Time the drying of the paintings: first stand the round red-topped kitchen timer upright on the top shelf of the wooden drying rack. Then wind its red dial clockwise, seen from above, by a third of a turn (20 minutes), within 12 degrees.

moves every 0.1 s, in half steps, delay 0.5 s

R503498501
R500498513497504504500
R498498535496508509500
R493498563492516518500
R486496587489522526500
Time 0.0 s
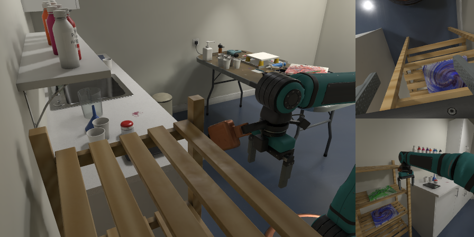C527 R558616394500600500543500410110

R472496604488526533500
R457494614489528538500
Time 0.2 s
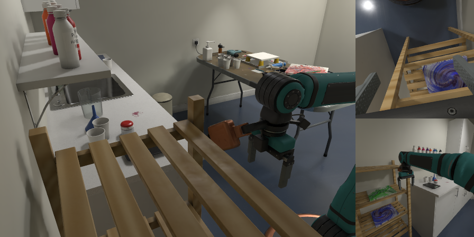C527 R558616395500600500543500410110

R439492619490528540500
R426490619491528543500
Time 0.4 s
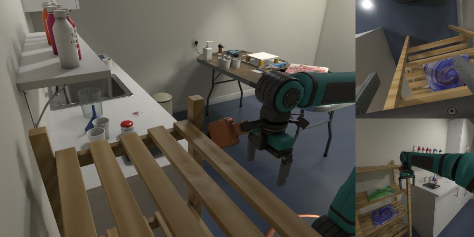C527 R558616397497600499541500409110

R414490619493528542500
R404488617494528544500
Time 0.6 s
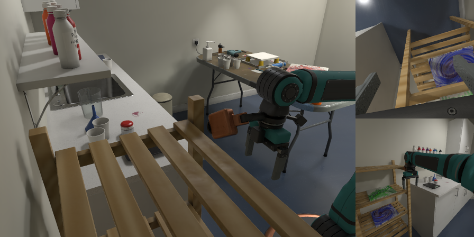C527 R557616404490599496535499406110

R396486615496526543500
R391486613498526542500
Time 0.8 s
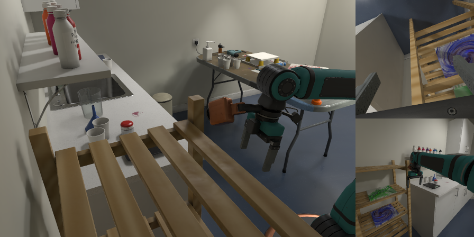C527 R553615413480598493528499404110

R388486612500524538500
R388488612501522536500
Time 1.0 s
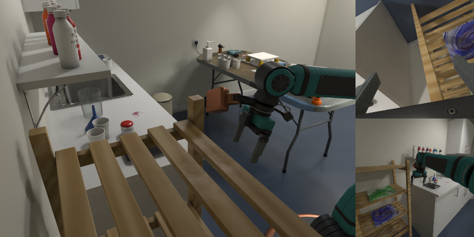C527 R545614425466594493519499402110

R390488612501520531500
R392490612502520529500
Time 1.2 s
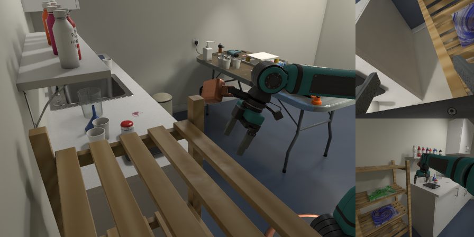C527 R537613433455589494512499401110

R394492611503518523500
R393496610503516519500
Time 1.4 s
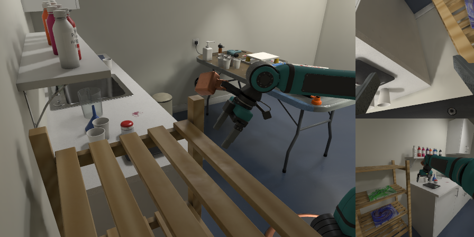C527 R530613440447585496507499400110

R393498610502514512500
R393504610502514508500
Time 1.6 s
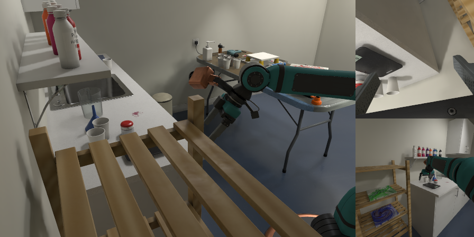C527 R522612449439580499501499400110

R395508609500512504500
R398514607502512504500
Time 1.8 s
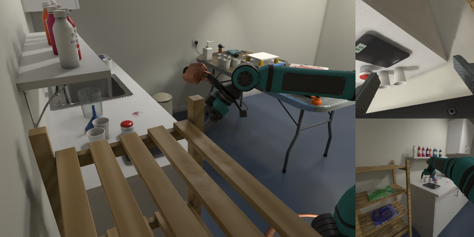C527 R511611460433574503494499400110

R401522608501510502500
R405528606501510502500
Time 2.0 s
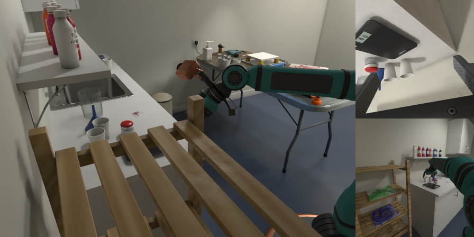C527 R502611468430571506491500400110

R407538607501510502500
R411546605501508502500
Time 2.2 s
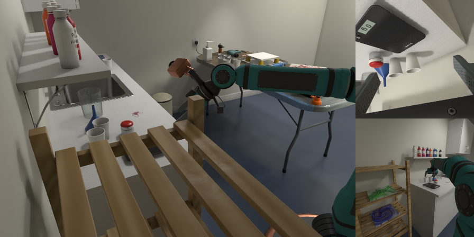C527 R496611475430571508488500401110

R414554603501508502500
R416560602501508502500
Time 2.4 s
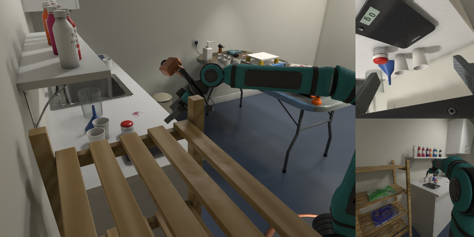C527 R486613485430570511484500401110

R418564601
R419568598501506502500
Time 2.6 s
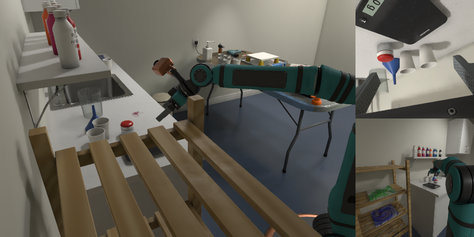C527 R480615492430570512482499402110

R420566588
R426562578501504502500
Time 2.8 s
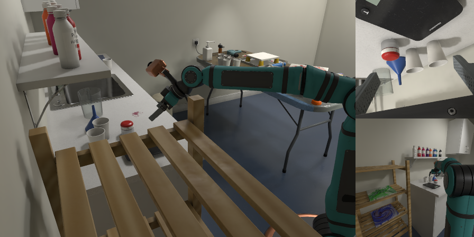C527 R471620502430570514480499402110

R437552564
R450540547
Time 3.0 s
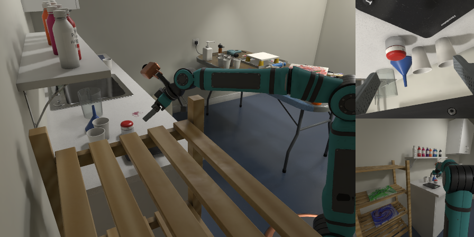C527 R465624508430570515478499402110

R468524529
R483512516500502500500
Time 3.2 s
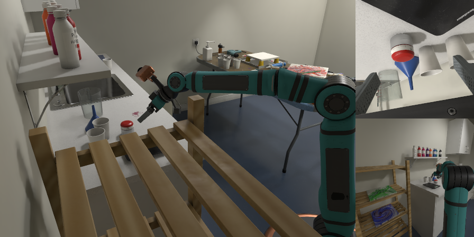C527 R459630516430570516477499403110

hold
hold
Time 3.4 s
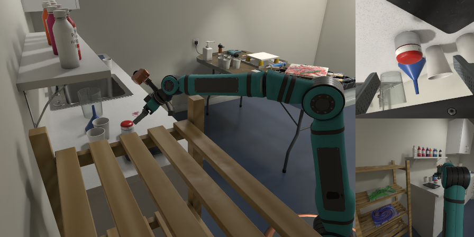C527 R451636524430570517476500403110

hold
hold
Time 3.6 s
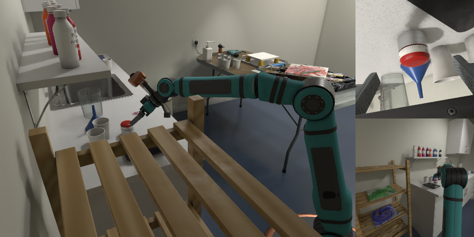C527 R448639526430570517476500403110

hold
R504496498
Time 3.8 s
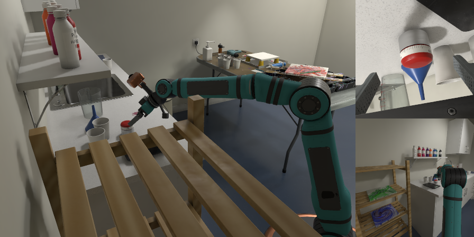C527 R447640528430570517475500403110

R505494497
R505492497
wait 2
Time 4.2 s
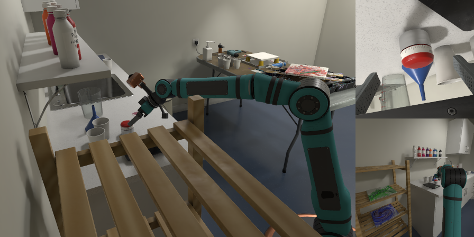C527 R447640528430570518475500403110

hold
R491516500
R479536502
R462558505
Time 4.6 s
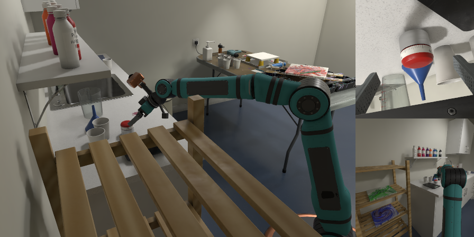C527 R447639528430570518475500403110

R449568507501498502500
R449564507
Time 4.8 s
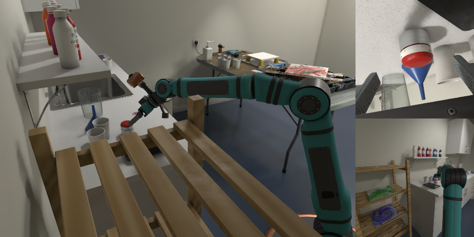C527 R447639528430570518475500403110

R455554508
R465538507
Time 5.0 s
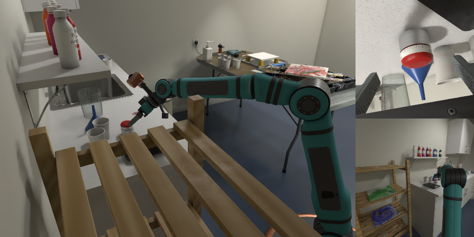C527 R446640528430570518475500403110

R476526506
hold
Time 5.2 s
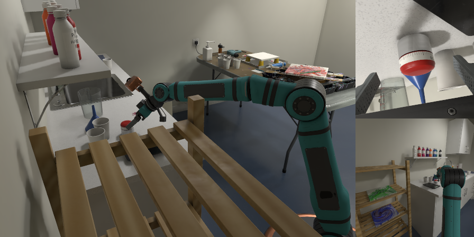C527 R443645528431570518475500403110

hold
R500498500
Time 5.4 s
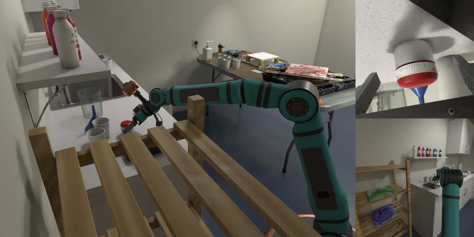C527 R437652529430569517476500403110

hold
hold
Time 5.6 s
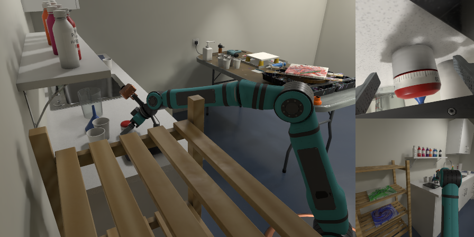C527 R435655530430569517476500403110

R502498499500500500460
R502496499500500500460
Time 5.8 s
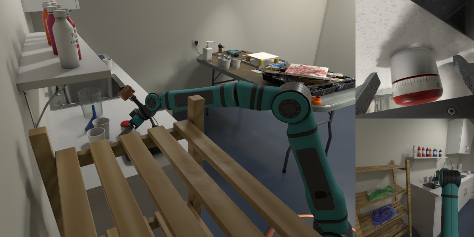C527 R434656530430569517476500403110

R502496499500500500460
R504496498500500500460
R504496498500500500460
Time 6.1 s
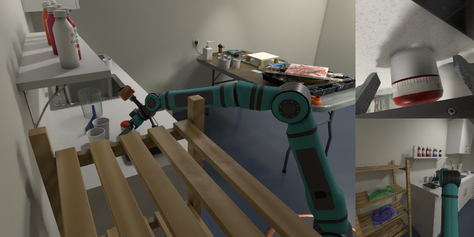C527 R434656530430569517476500403110

R504496498500500500490
R509484495500500500490
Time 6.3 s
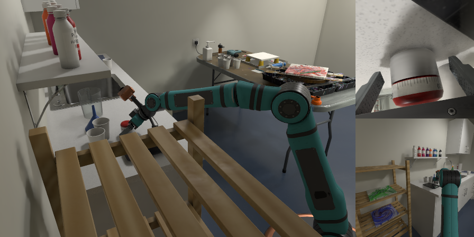C527 R434656530430569517476500403087

R517464486500500500490
R530438470500496500500
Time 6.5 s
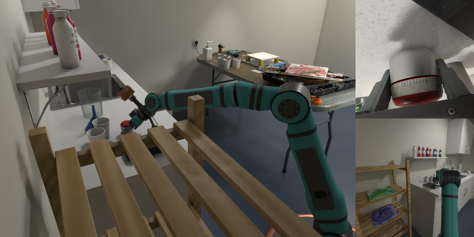C527 R434656530430569517476500403062

R541414450500492500500
R548400433500488500500
R551392418501484502500
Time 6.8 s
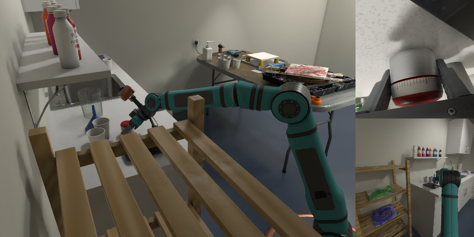C527 R434656530430569517476500403062

R549394405500480500500
R548398395500476500500
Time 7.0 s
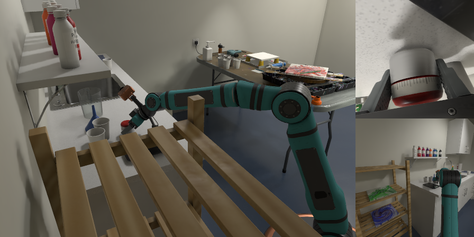C527 R435655529430569517476500403062

R545402385500472500500
R545406381500470500500
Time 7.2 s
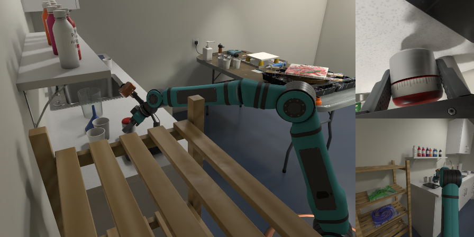C527 R438647525430569516478500402062

R543410377498468501500
R542410375498468501500
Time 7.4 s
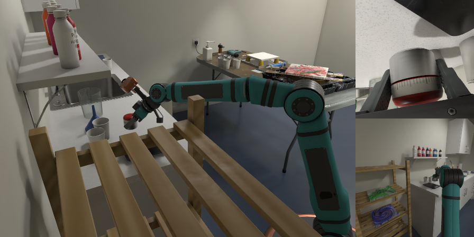C527 R441641520429569514481500402062

R540412376498466501500
R539410374500466500500
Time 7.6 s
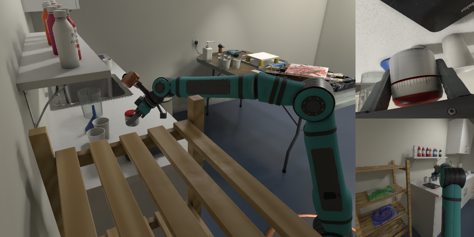C527 R445633512429569510487500401062

R539410374500464500500
R541410374498464501500
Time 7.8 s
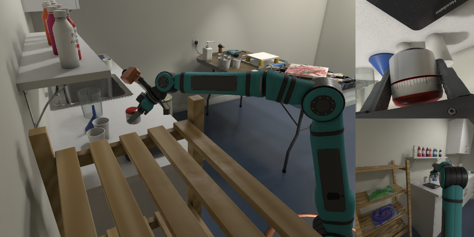C527 R448626503428569504495501400062

R541410374498464501500
R541410374498462501500
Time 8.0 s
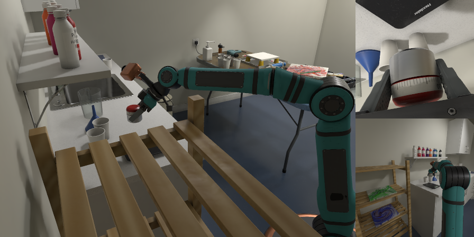C527 R451619493428569498503500400062

R541410374500462500500
R539410374498462501500
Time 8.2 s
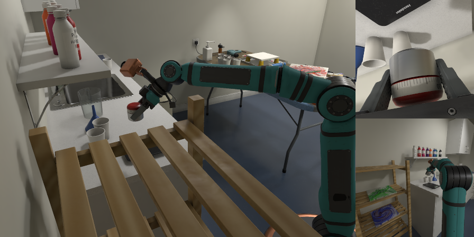C527 R455611481429570490515501401062

R541410374498462501500
R541410374498460501500
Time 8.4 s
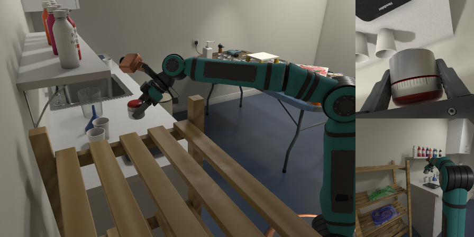C527 R458604471430570483525501403062

R543410373497460499500
R543412373499460498500
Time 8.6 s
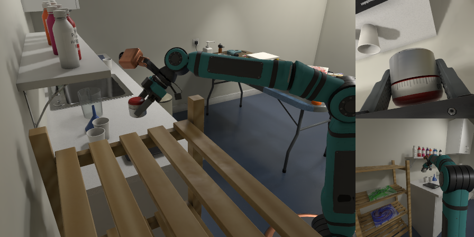C527 R461597461432569476534501406062

R545416372497460499500
R546422371498458501500
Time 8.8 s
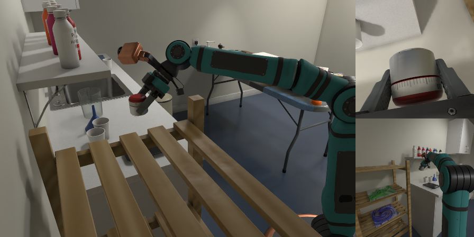C527 R463592454434570471541501409062

R549426367498458501500
R552432365498458501500
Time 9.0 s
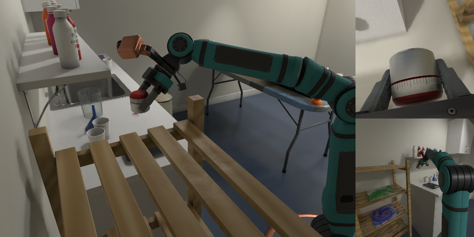C527 R467583441439569462553501415062

R556436363500456500500
R558442362498456501500
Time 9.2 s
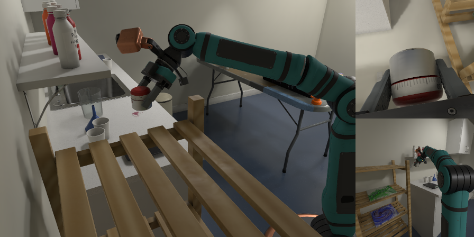C527 R470578434442570457559500420062

R559450361498454501500
R563458359497454499500
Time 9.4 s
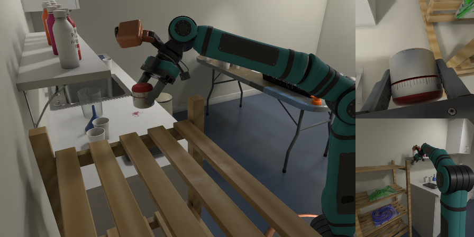C527 R474571421449570450570500429061

R565464358499454498500
R566472358499454498500
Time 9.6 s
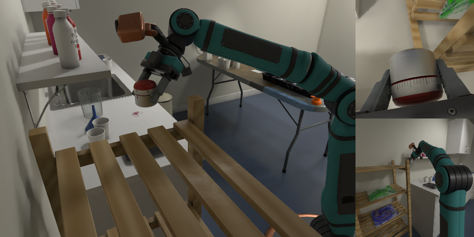C527 R477567413453570446576500435061

R569480358497454499500
R572488359497454499500
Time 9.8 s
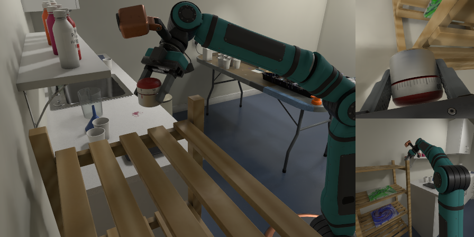C527 R481562402460570441583501444061

R572496359497454499500
R570504360499454498500
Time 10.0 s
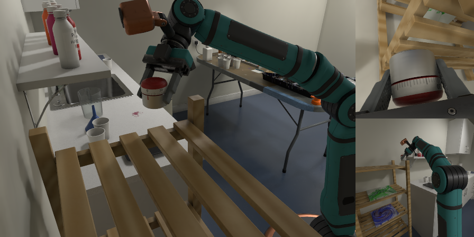C527 R486559391467570436589501455061

R567514366499456498500
R563524377499460498500
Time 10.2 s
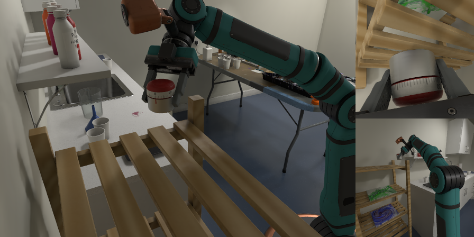C527 R491557380476570433594500467061

R555532395498468501500
R543538416498474501500
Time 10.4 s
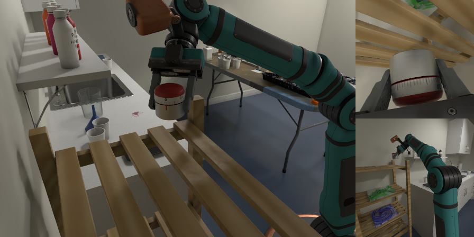C527 R498555367487570429598500482061

R532538437500482500500
R520534457499488498500
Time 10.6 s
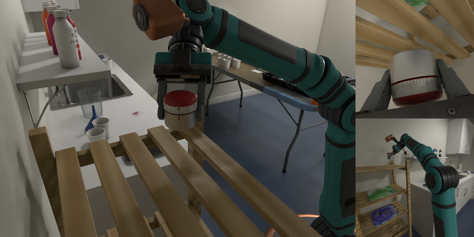C527 R502556358493570429600500491061

R514524475
hold
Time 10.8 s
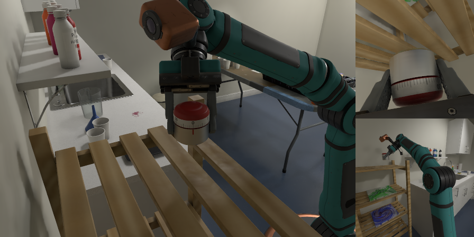C527 R507557348502570428600500502061

hold
hold
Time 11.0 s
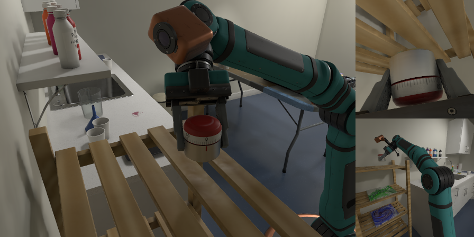C527 R511561339508569429599500512061

hold
hold
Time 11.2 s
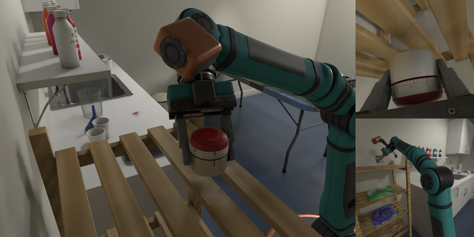C527 R512564336510570429599500514061

hold
R502498504
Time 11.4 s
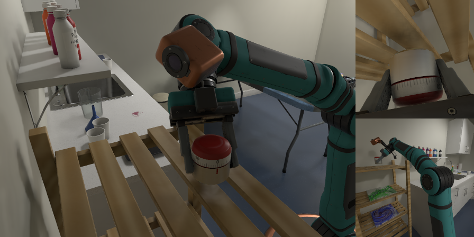C527 R513565335512569429599499516061

hold
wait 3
R501500502
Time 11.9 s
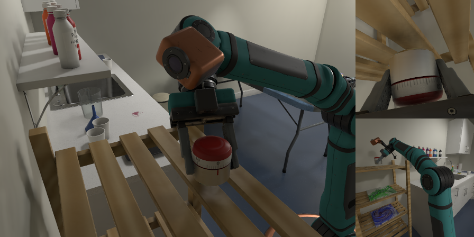C527 R513566335512569429599499515061

R500504500
R500508500
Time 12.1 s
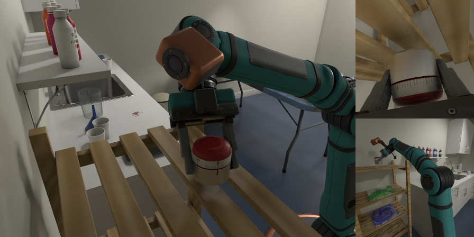C527 R513566335512569429599499515061

R500510500499500503500
R500512500
R500512500
R500512500
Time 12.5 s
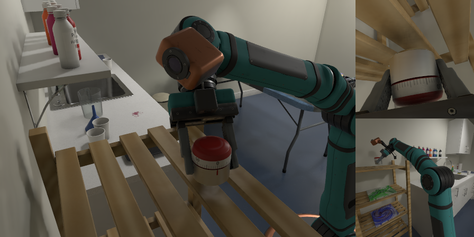C527 R513566335512569429599499515061

R500512500
R503512501
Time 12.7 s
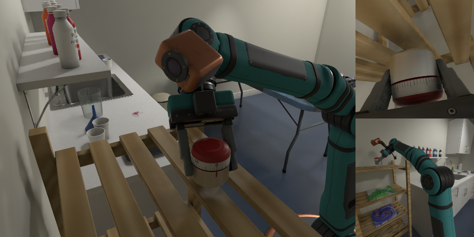C527 R513567335511569429599499515061

R503514501
R503514501
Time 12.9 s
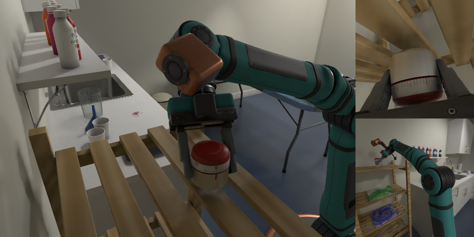C527 R513568335511569429599500515061

R503512501
R503512501
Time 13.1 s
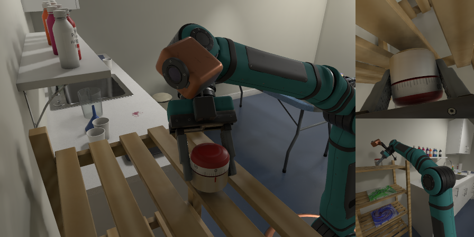C527 R512569335511569429599501515061

R503512501
R501512502
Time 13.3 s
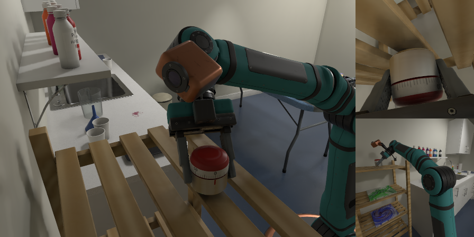C527 R512571335511569429599501515061

R501512502
R503496501
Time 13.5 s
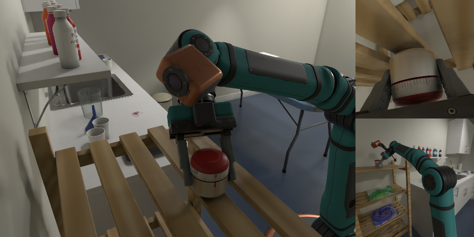C527 R512572334511569429599501515061

hold
hold
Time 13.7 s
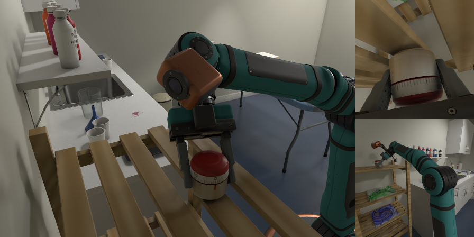C527 R512573334511569429599501515061

hold
hold
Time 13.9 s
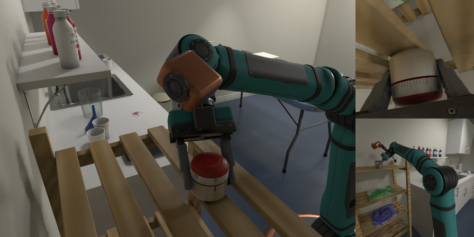C527 R512574335511568428599501515062

hold
R501498502500500500522
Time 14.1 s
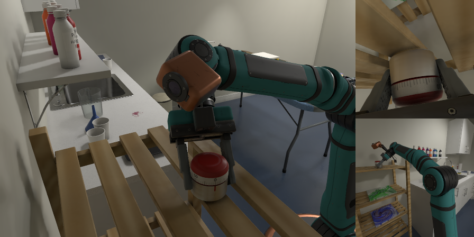C527 R512574335511569428599500515061

hold
hold
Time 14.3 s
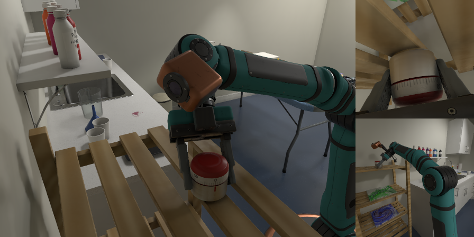C527 R512574334511569429599501515061

hold
R503494501
R503486501499502498500
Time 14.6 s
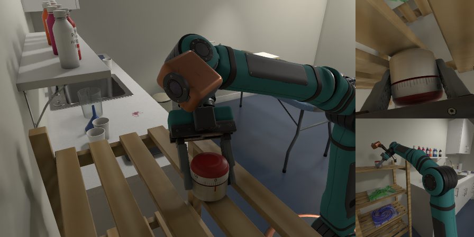C527 R512574334511569429599501515061

R503474501499504498500
R501462502497506499500
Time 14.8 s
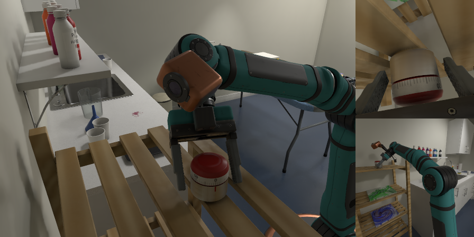C527 R512574335511569429599501515083

R501456502496508500500
R500458504495510498500
R502468504495510498500
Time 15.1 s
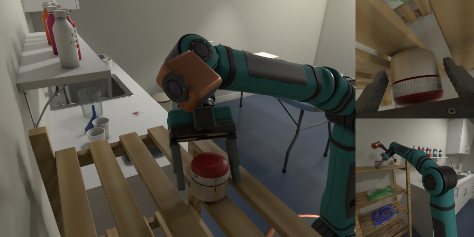C527 R512573335511569429599500515083

R502480504
R501490502498504501500
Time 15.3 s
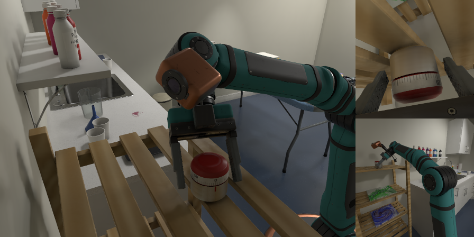C527 R512572335511569428599500515083

hold
hold
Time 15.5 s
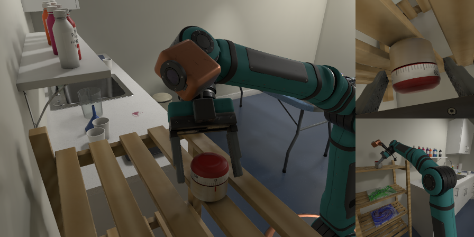C527 R512569335509568428599500513083

hold
R503498501500500500460
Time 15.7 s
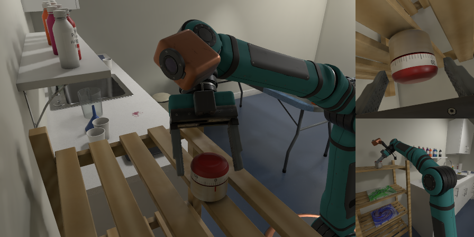C527 R512566335508567426600499510083

R503498501500500500460
R503498501500500500460
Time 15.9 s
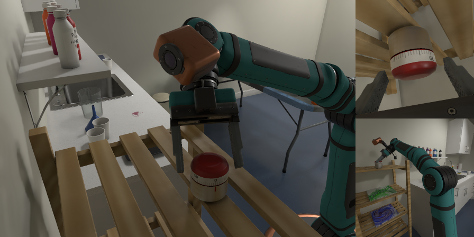C527 R512565335507567426600499508083

R503498501500500500460
R503498501500500500490
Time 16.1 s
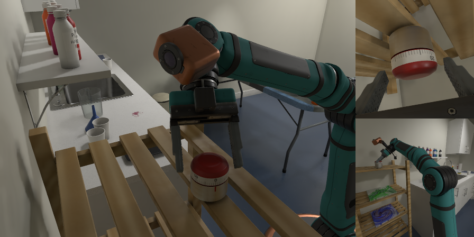C527 R512565335506567426600500508083

R504502498500500500490
R504508498500500500490
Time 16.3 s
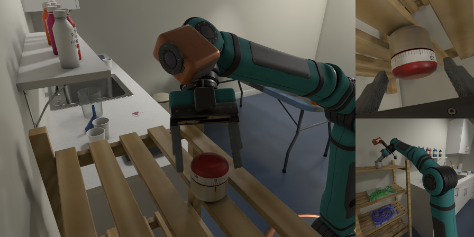C527 R512565335506567426600500508063

R503510496500508500500
R501510497500520500500
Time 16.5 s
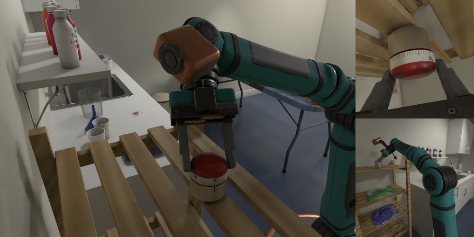C527 R512565335506567426600500508061

R498512496502536499500
R498512496502548499500
R496512497502560499500
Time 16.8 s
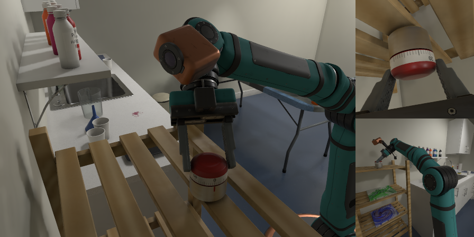C527 R512565335506567426600500508061

R495512498502570499500
R495512498501576497500
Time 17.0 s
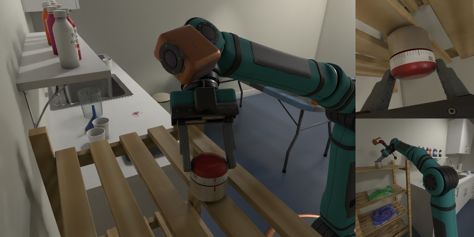C527 R512565335505566425600500506061

R496512500501578497500
R496512500501578497500
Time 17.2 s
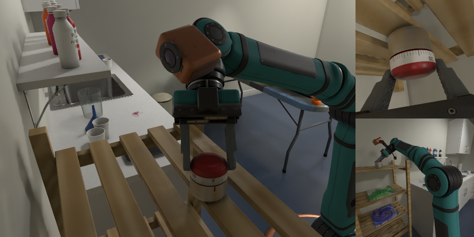C527 R512565335494566425600500493061

R495512503501578497500
R495512503501578497500
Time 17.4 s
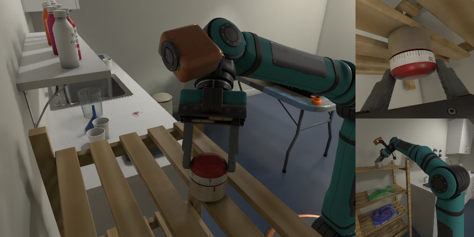C527 R511565335484566426598500480061

R496512505501578497500
R497512504501578497500
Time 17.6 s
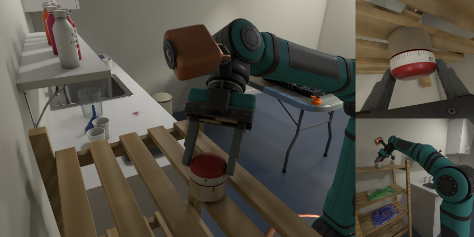C527 R511565335469566431591500460061

R497512504502578499500
R498512505502578499500
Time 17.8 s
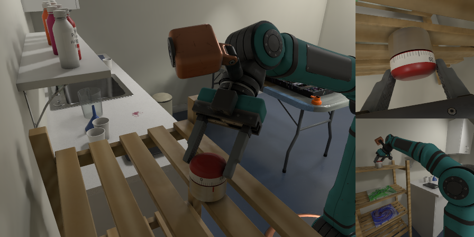C527 R510565335456566439581500441061

R498512505500578500500
R498512505499578498500
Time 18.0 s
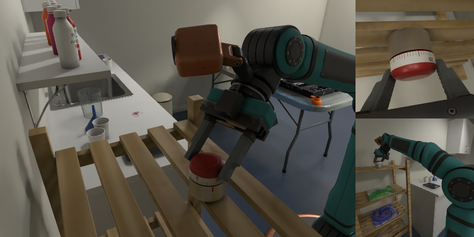C527 R510565336444566450566500425061

R500512504499578498500
R500512504499580498500
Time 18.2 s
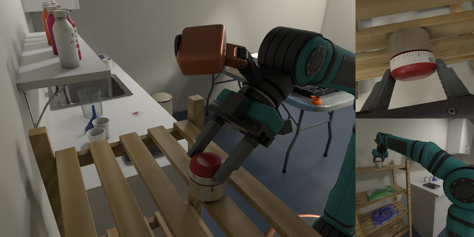C527 R509565336435566463549500413061

R500512504499580498500
R500512504499576498500
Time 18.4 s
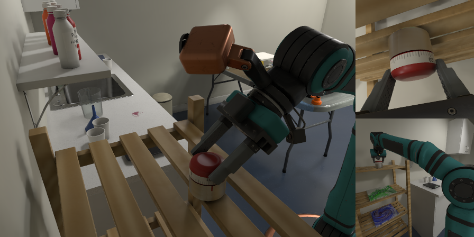C527 R509565337428566478529500404061

R500512504499570498500
R499512503499560498500
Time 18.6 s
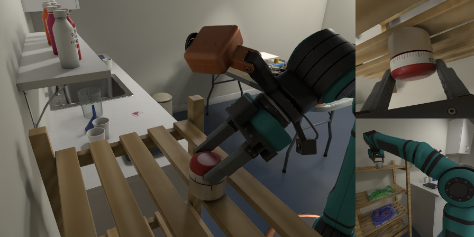C527 R509565338425566498503500400061

R499512503499548498500
R498512501499532498500
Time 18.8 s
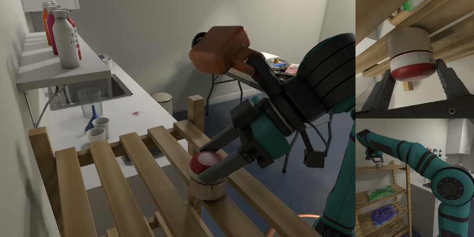C527 R509566338425566510486500401061

hold
R498512501497508499500
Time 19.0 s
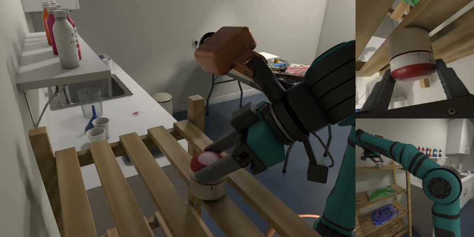C527 R510566339429566525466500406061

hold
hold
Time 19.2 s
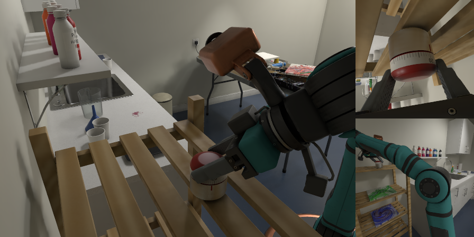C527 R510566339434566537451500413061

hold
R501498502500500500500
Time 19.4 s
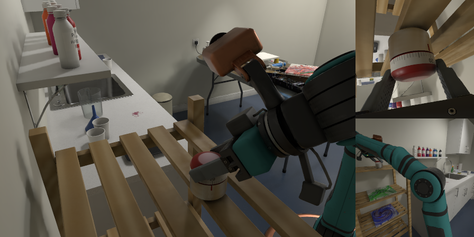C527 R510566339438566542443500417061

hold
hold
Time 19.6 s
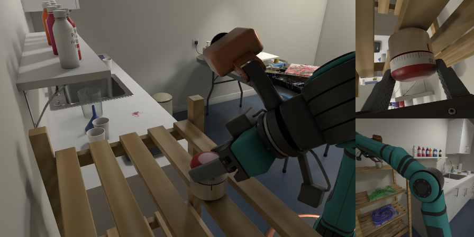C527 R510566339439566543442500418061

hold
hold
R502496504
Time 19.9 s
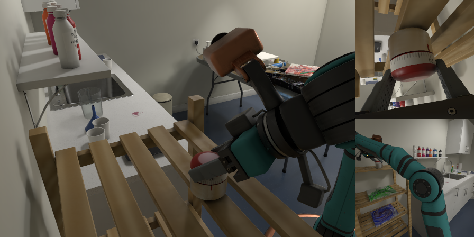C527 R510566339439566544442500419061

hold
hold
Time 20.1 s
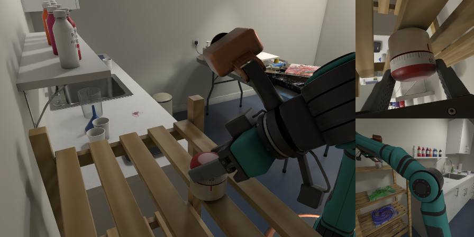C527 R510566339439566544442500419061

hold
R502496504500500500540
R502496504500500500540
R502496504500500500540
R502498504500500500522
hold
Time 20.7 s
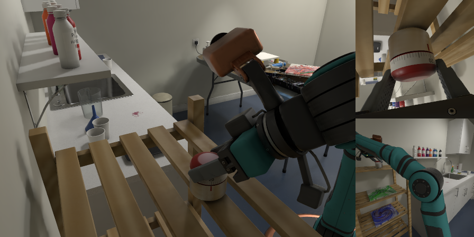C527 R510566339439566544442500419061

hold
R509492500
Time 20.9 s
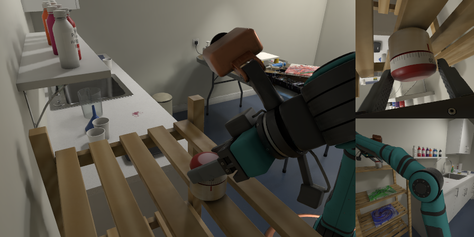C527 R510566339439566544442500419077

R525478491497496499500
R546460480497492499500
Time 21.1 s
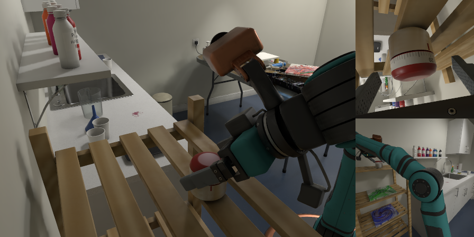C527 R510565339439566544442500419110

R569444468497486499500
R581436461500482500500
R582440458500480500500
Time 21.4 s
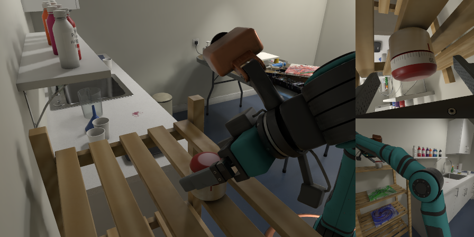C527 R510566339439566544442500419110

R576450464500480500500
R562462471500484500500
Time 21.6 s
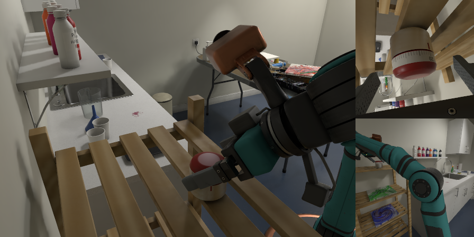C527 R512564338439566543443500418110

R544474481500488500500
R527484490
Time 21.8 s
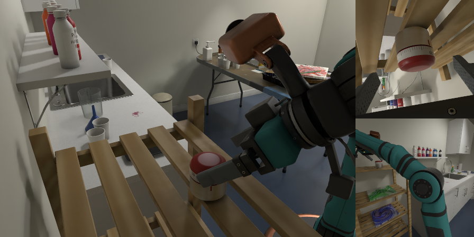C527 R519558334437567539447500415110

hold
hold
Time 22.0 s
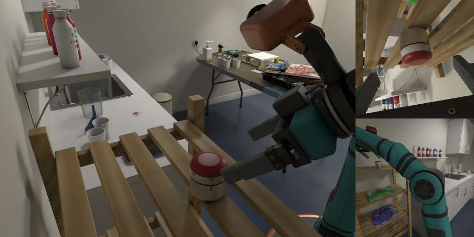C527 R525554331435566536452500412110

hold
hold
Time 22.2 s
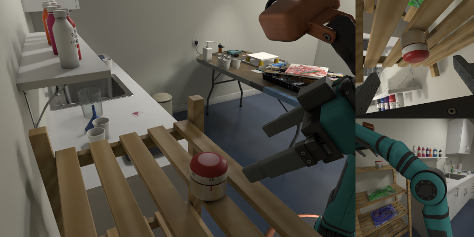C527 R529552329433566534455500411110

hold
hold
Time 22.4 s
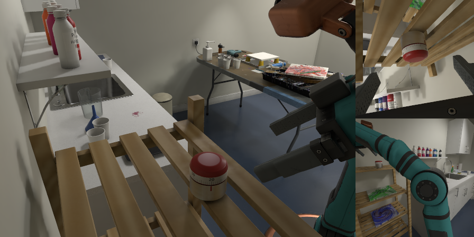C527 R531551328433566533456500410110

R501498506
hold
hold
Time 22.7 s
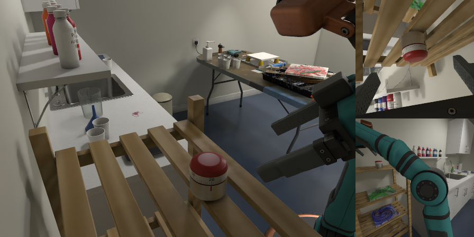C527 R531551328433566533456500410110

hold
hold
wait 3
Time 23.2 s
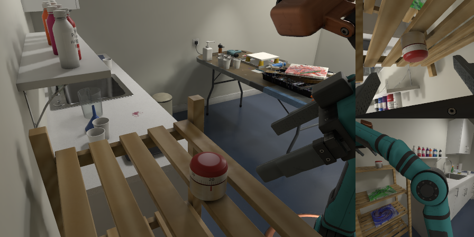C527 R531551328433566533456500410110

hold
hold
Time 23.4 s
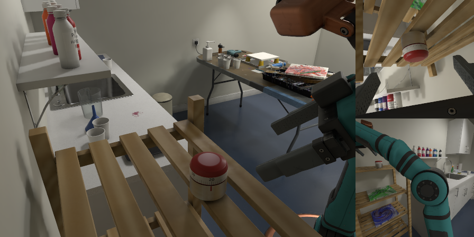C527 R531551328433566533456500410110

hold
hold
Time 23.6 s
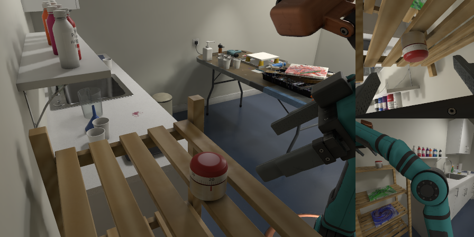C527 R531551328433566533456500410110

hold
hold
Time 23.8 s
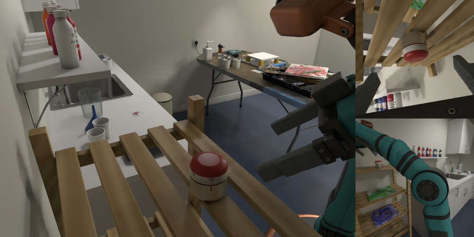C527 R531551328433566533456500410110

hold
hold
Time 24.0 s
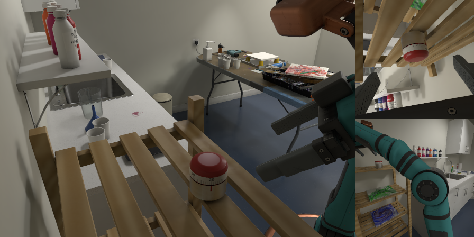C527 R531551328433566533456500410110

hold
hold
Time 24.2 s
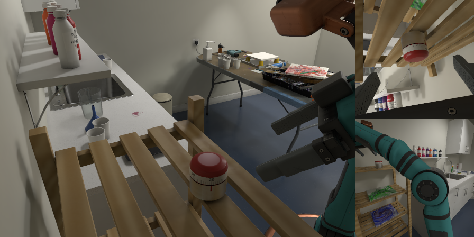C527 R531551328433566533456500410110

hold
hold
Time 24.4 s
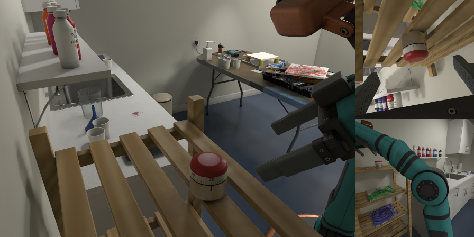C527 R531551328433566533456500410110

hold
hold
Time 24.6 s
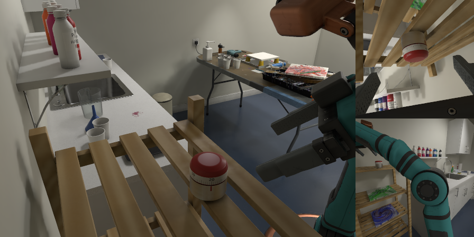C527 R531551328433566533456500410110

done
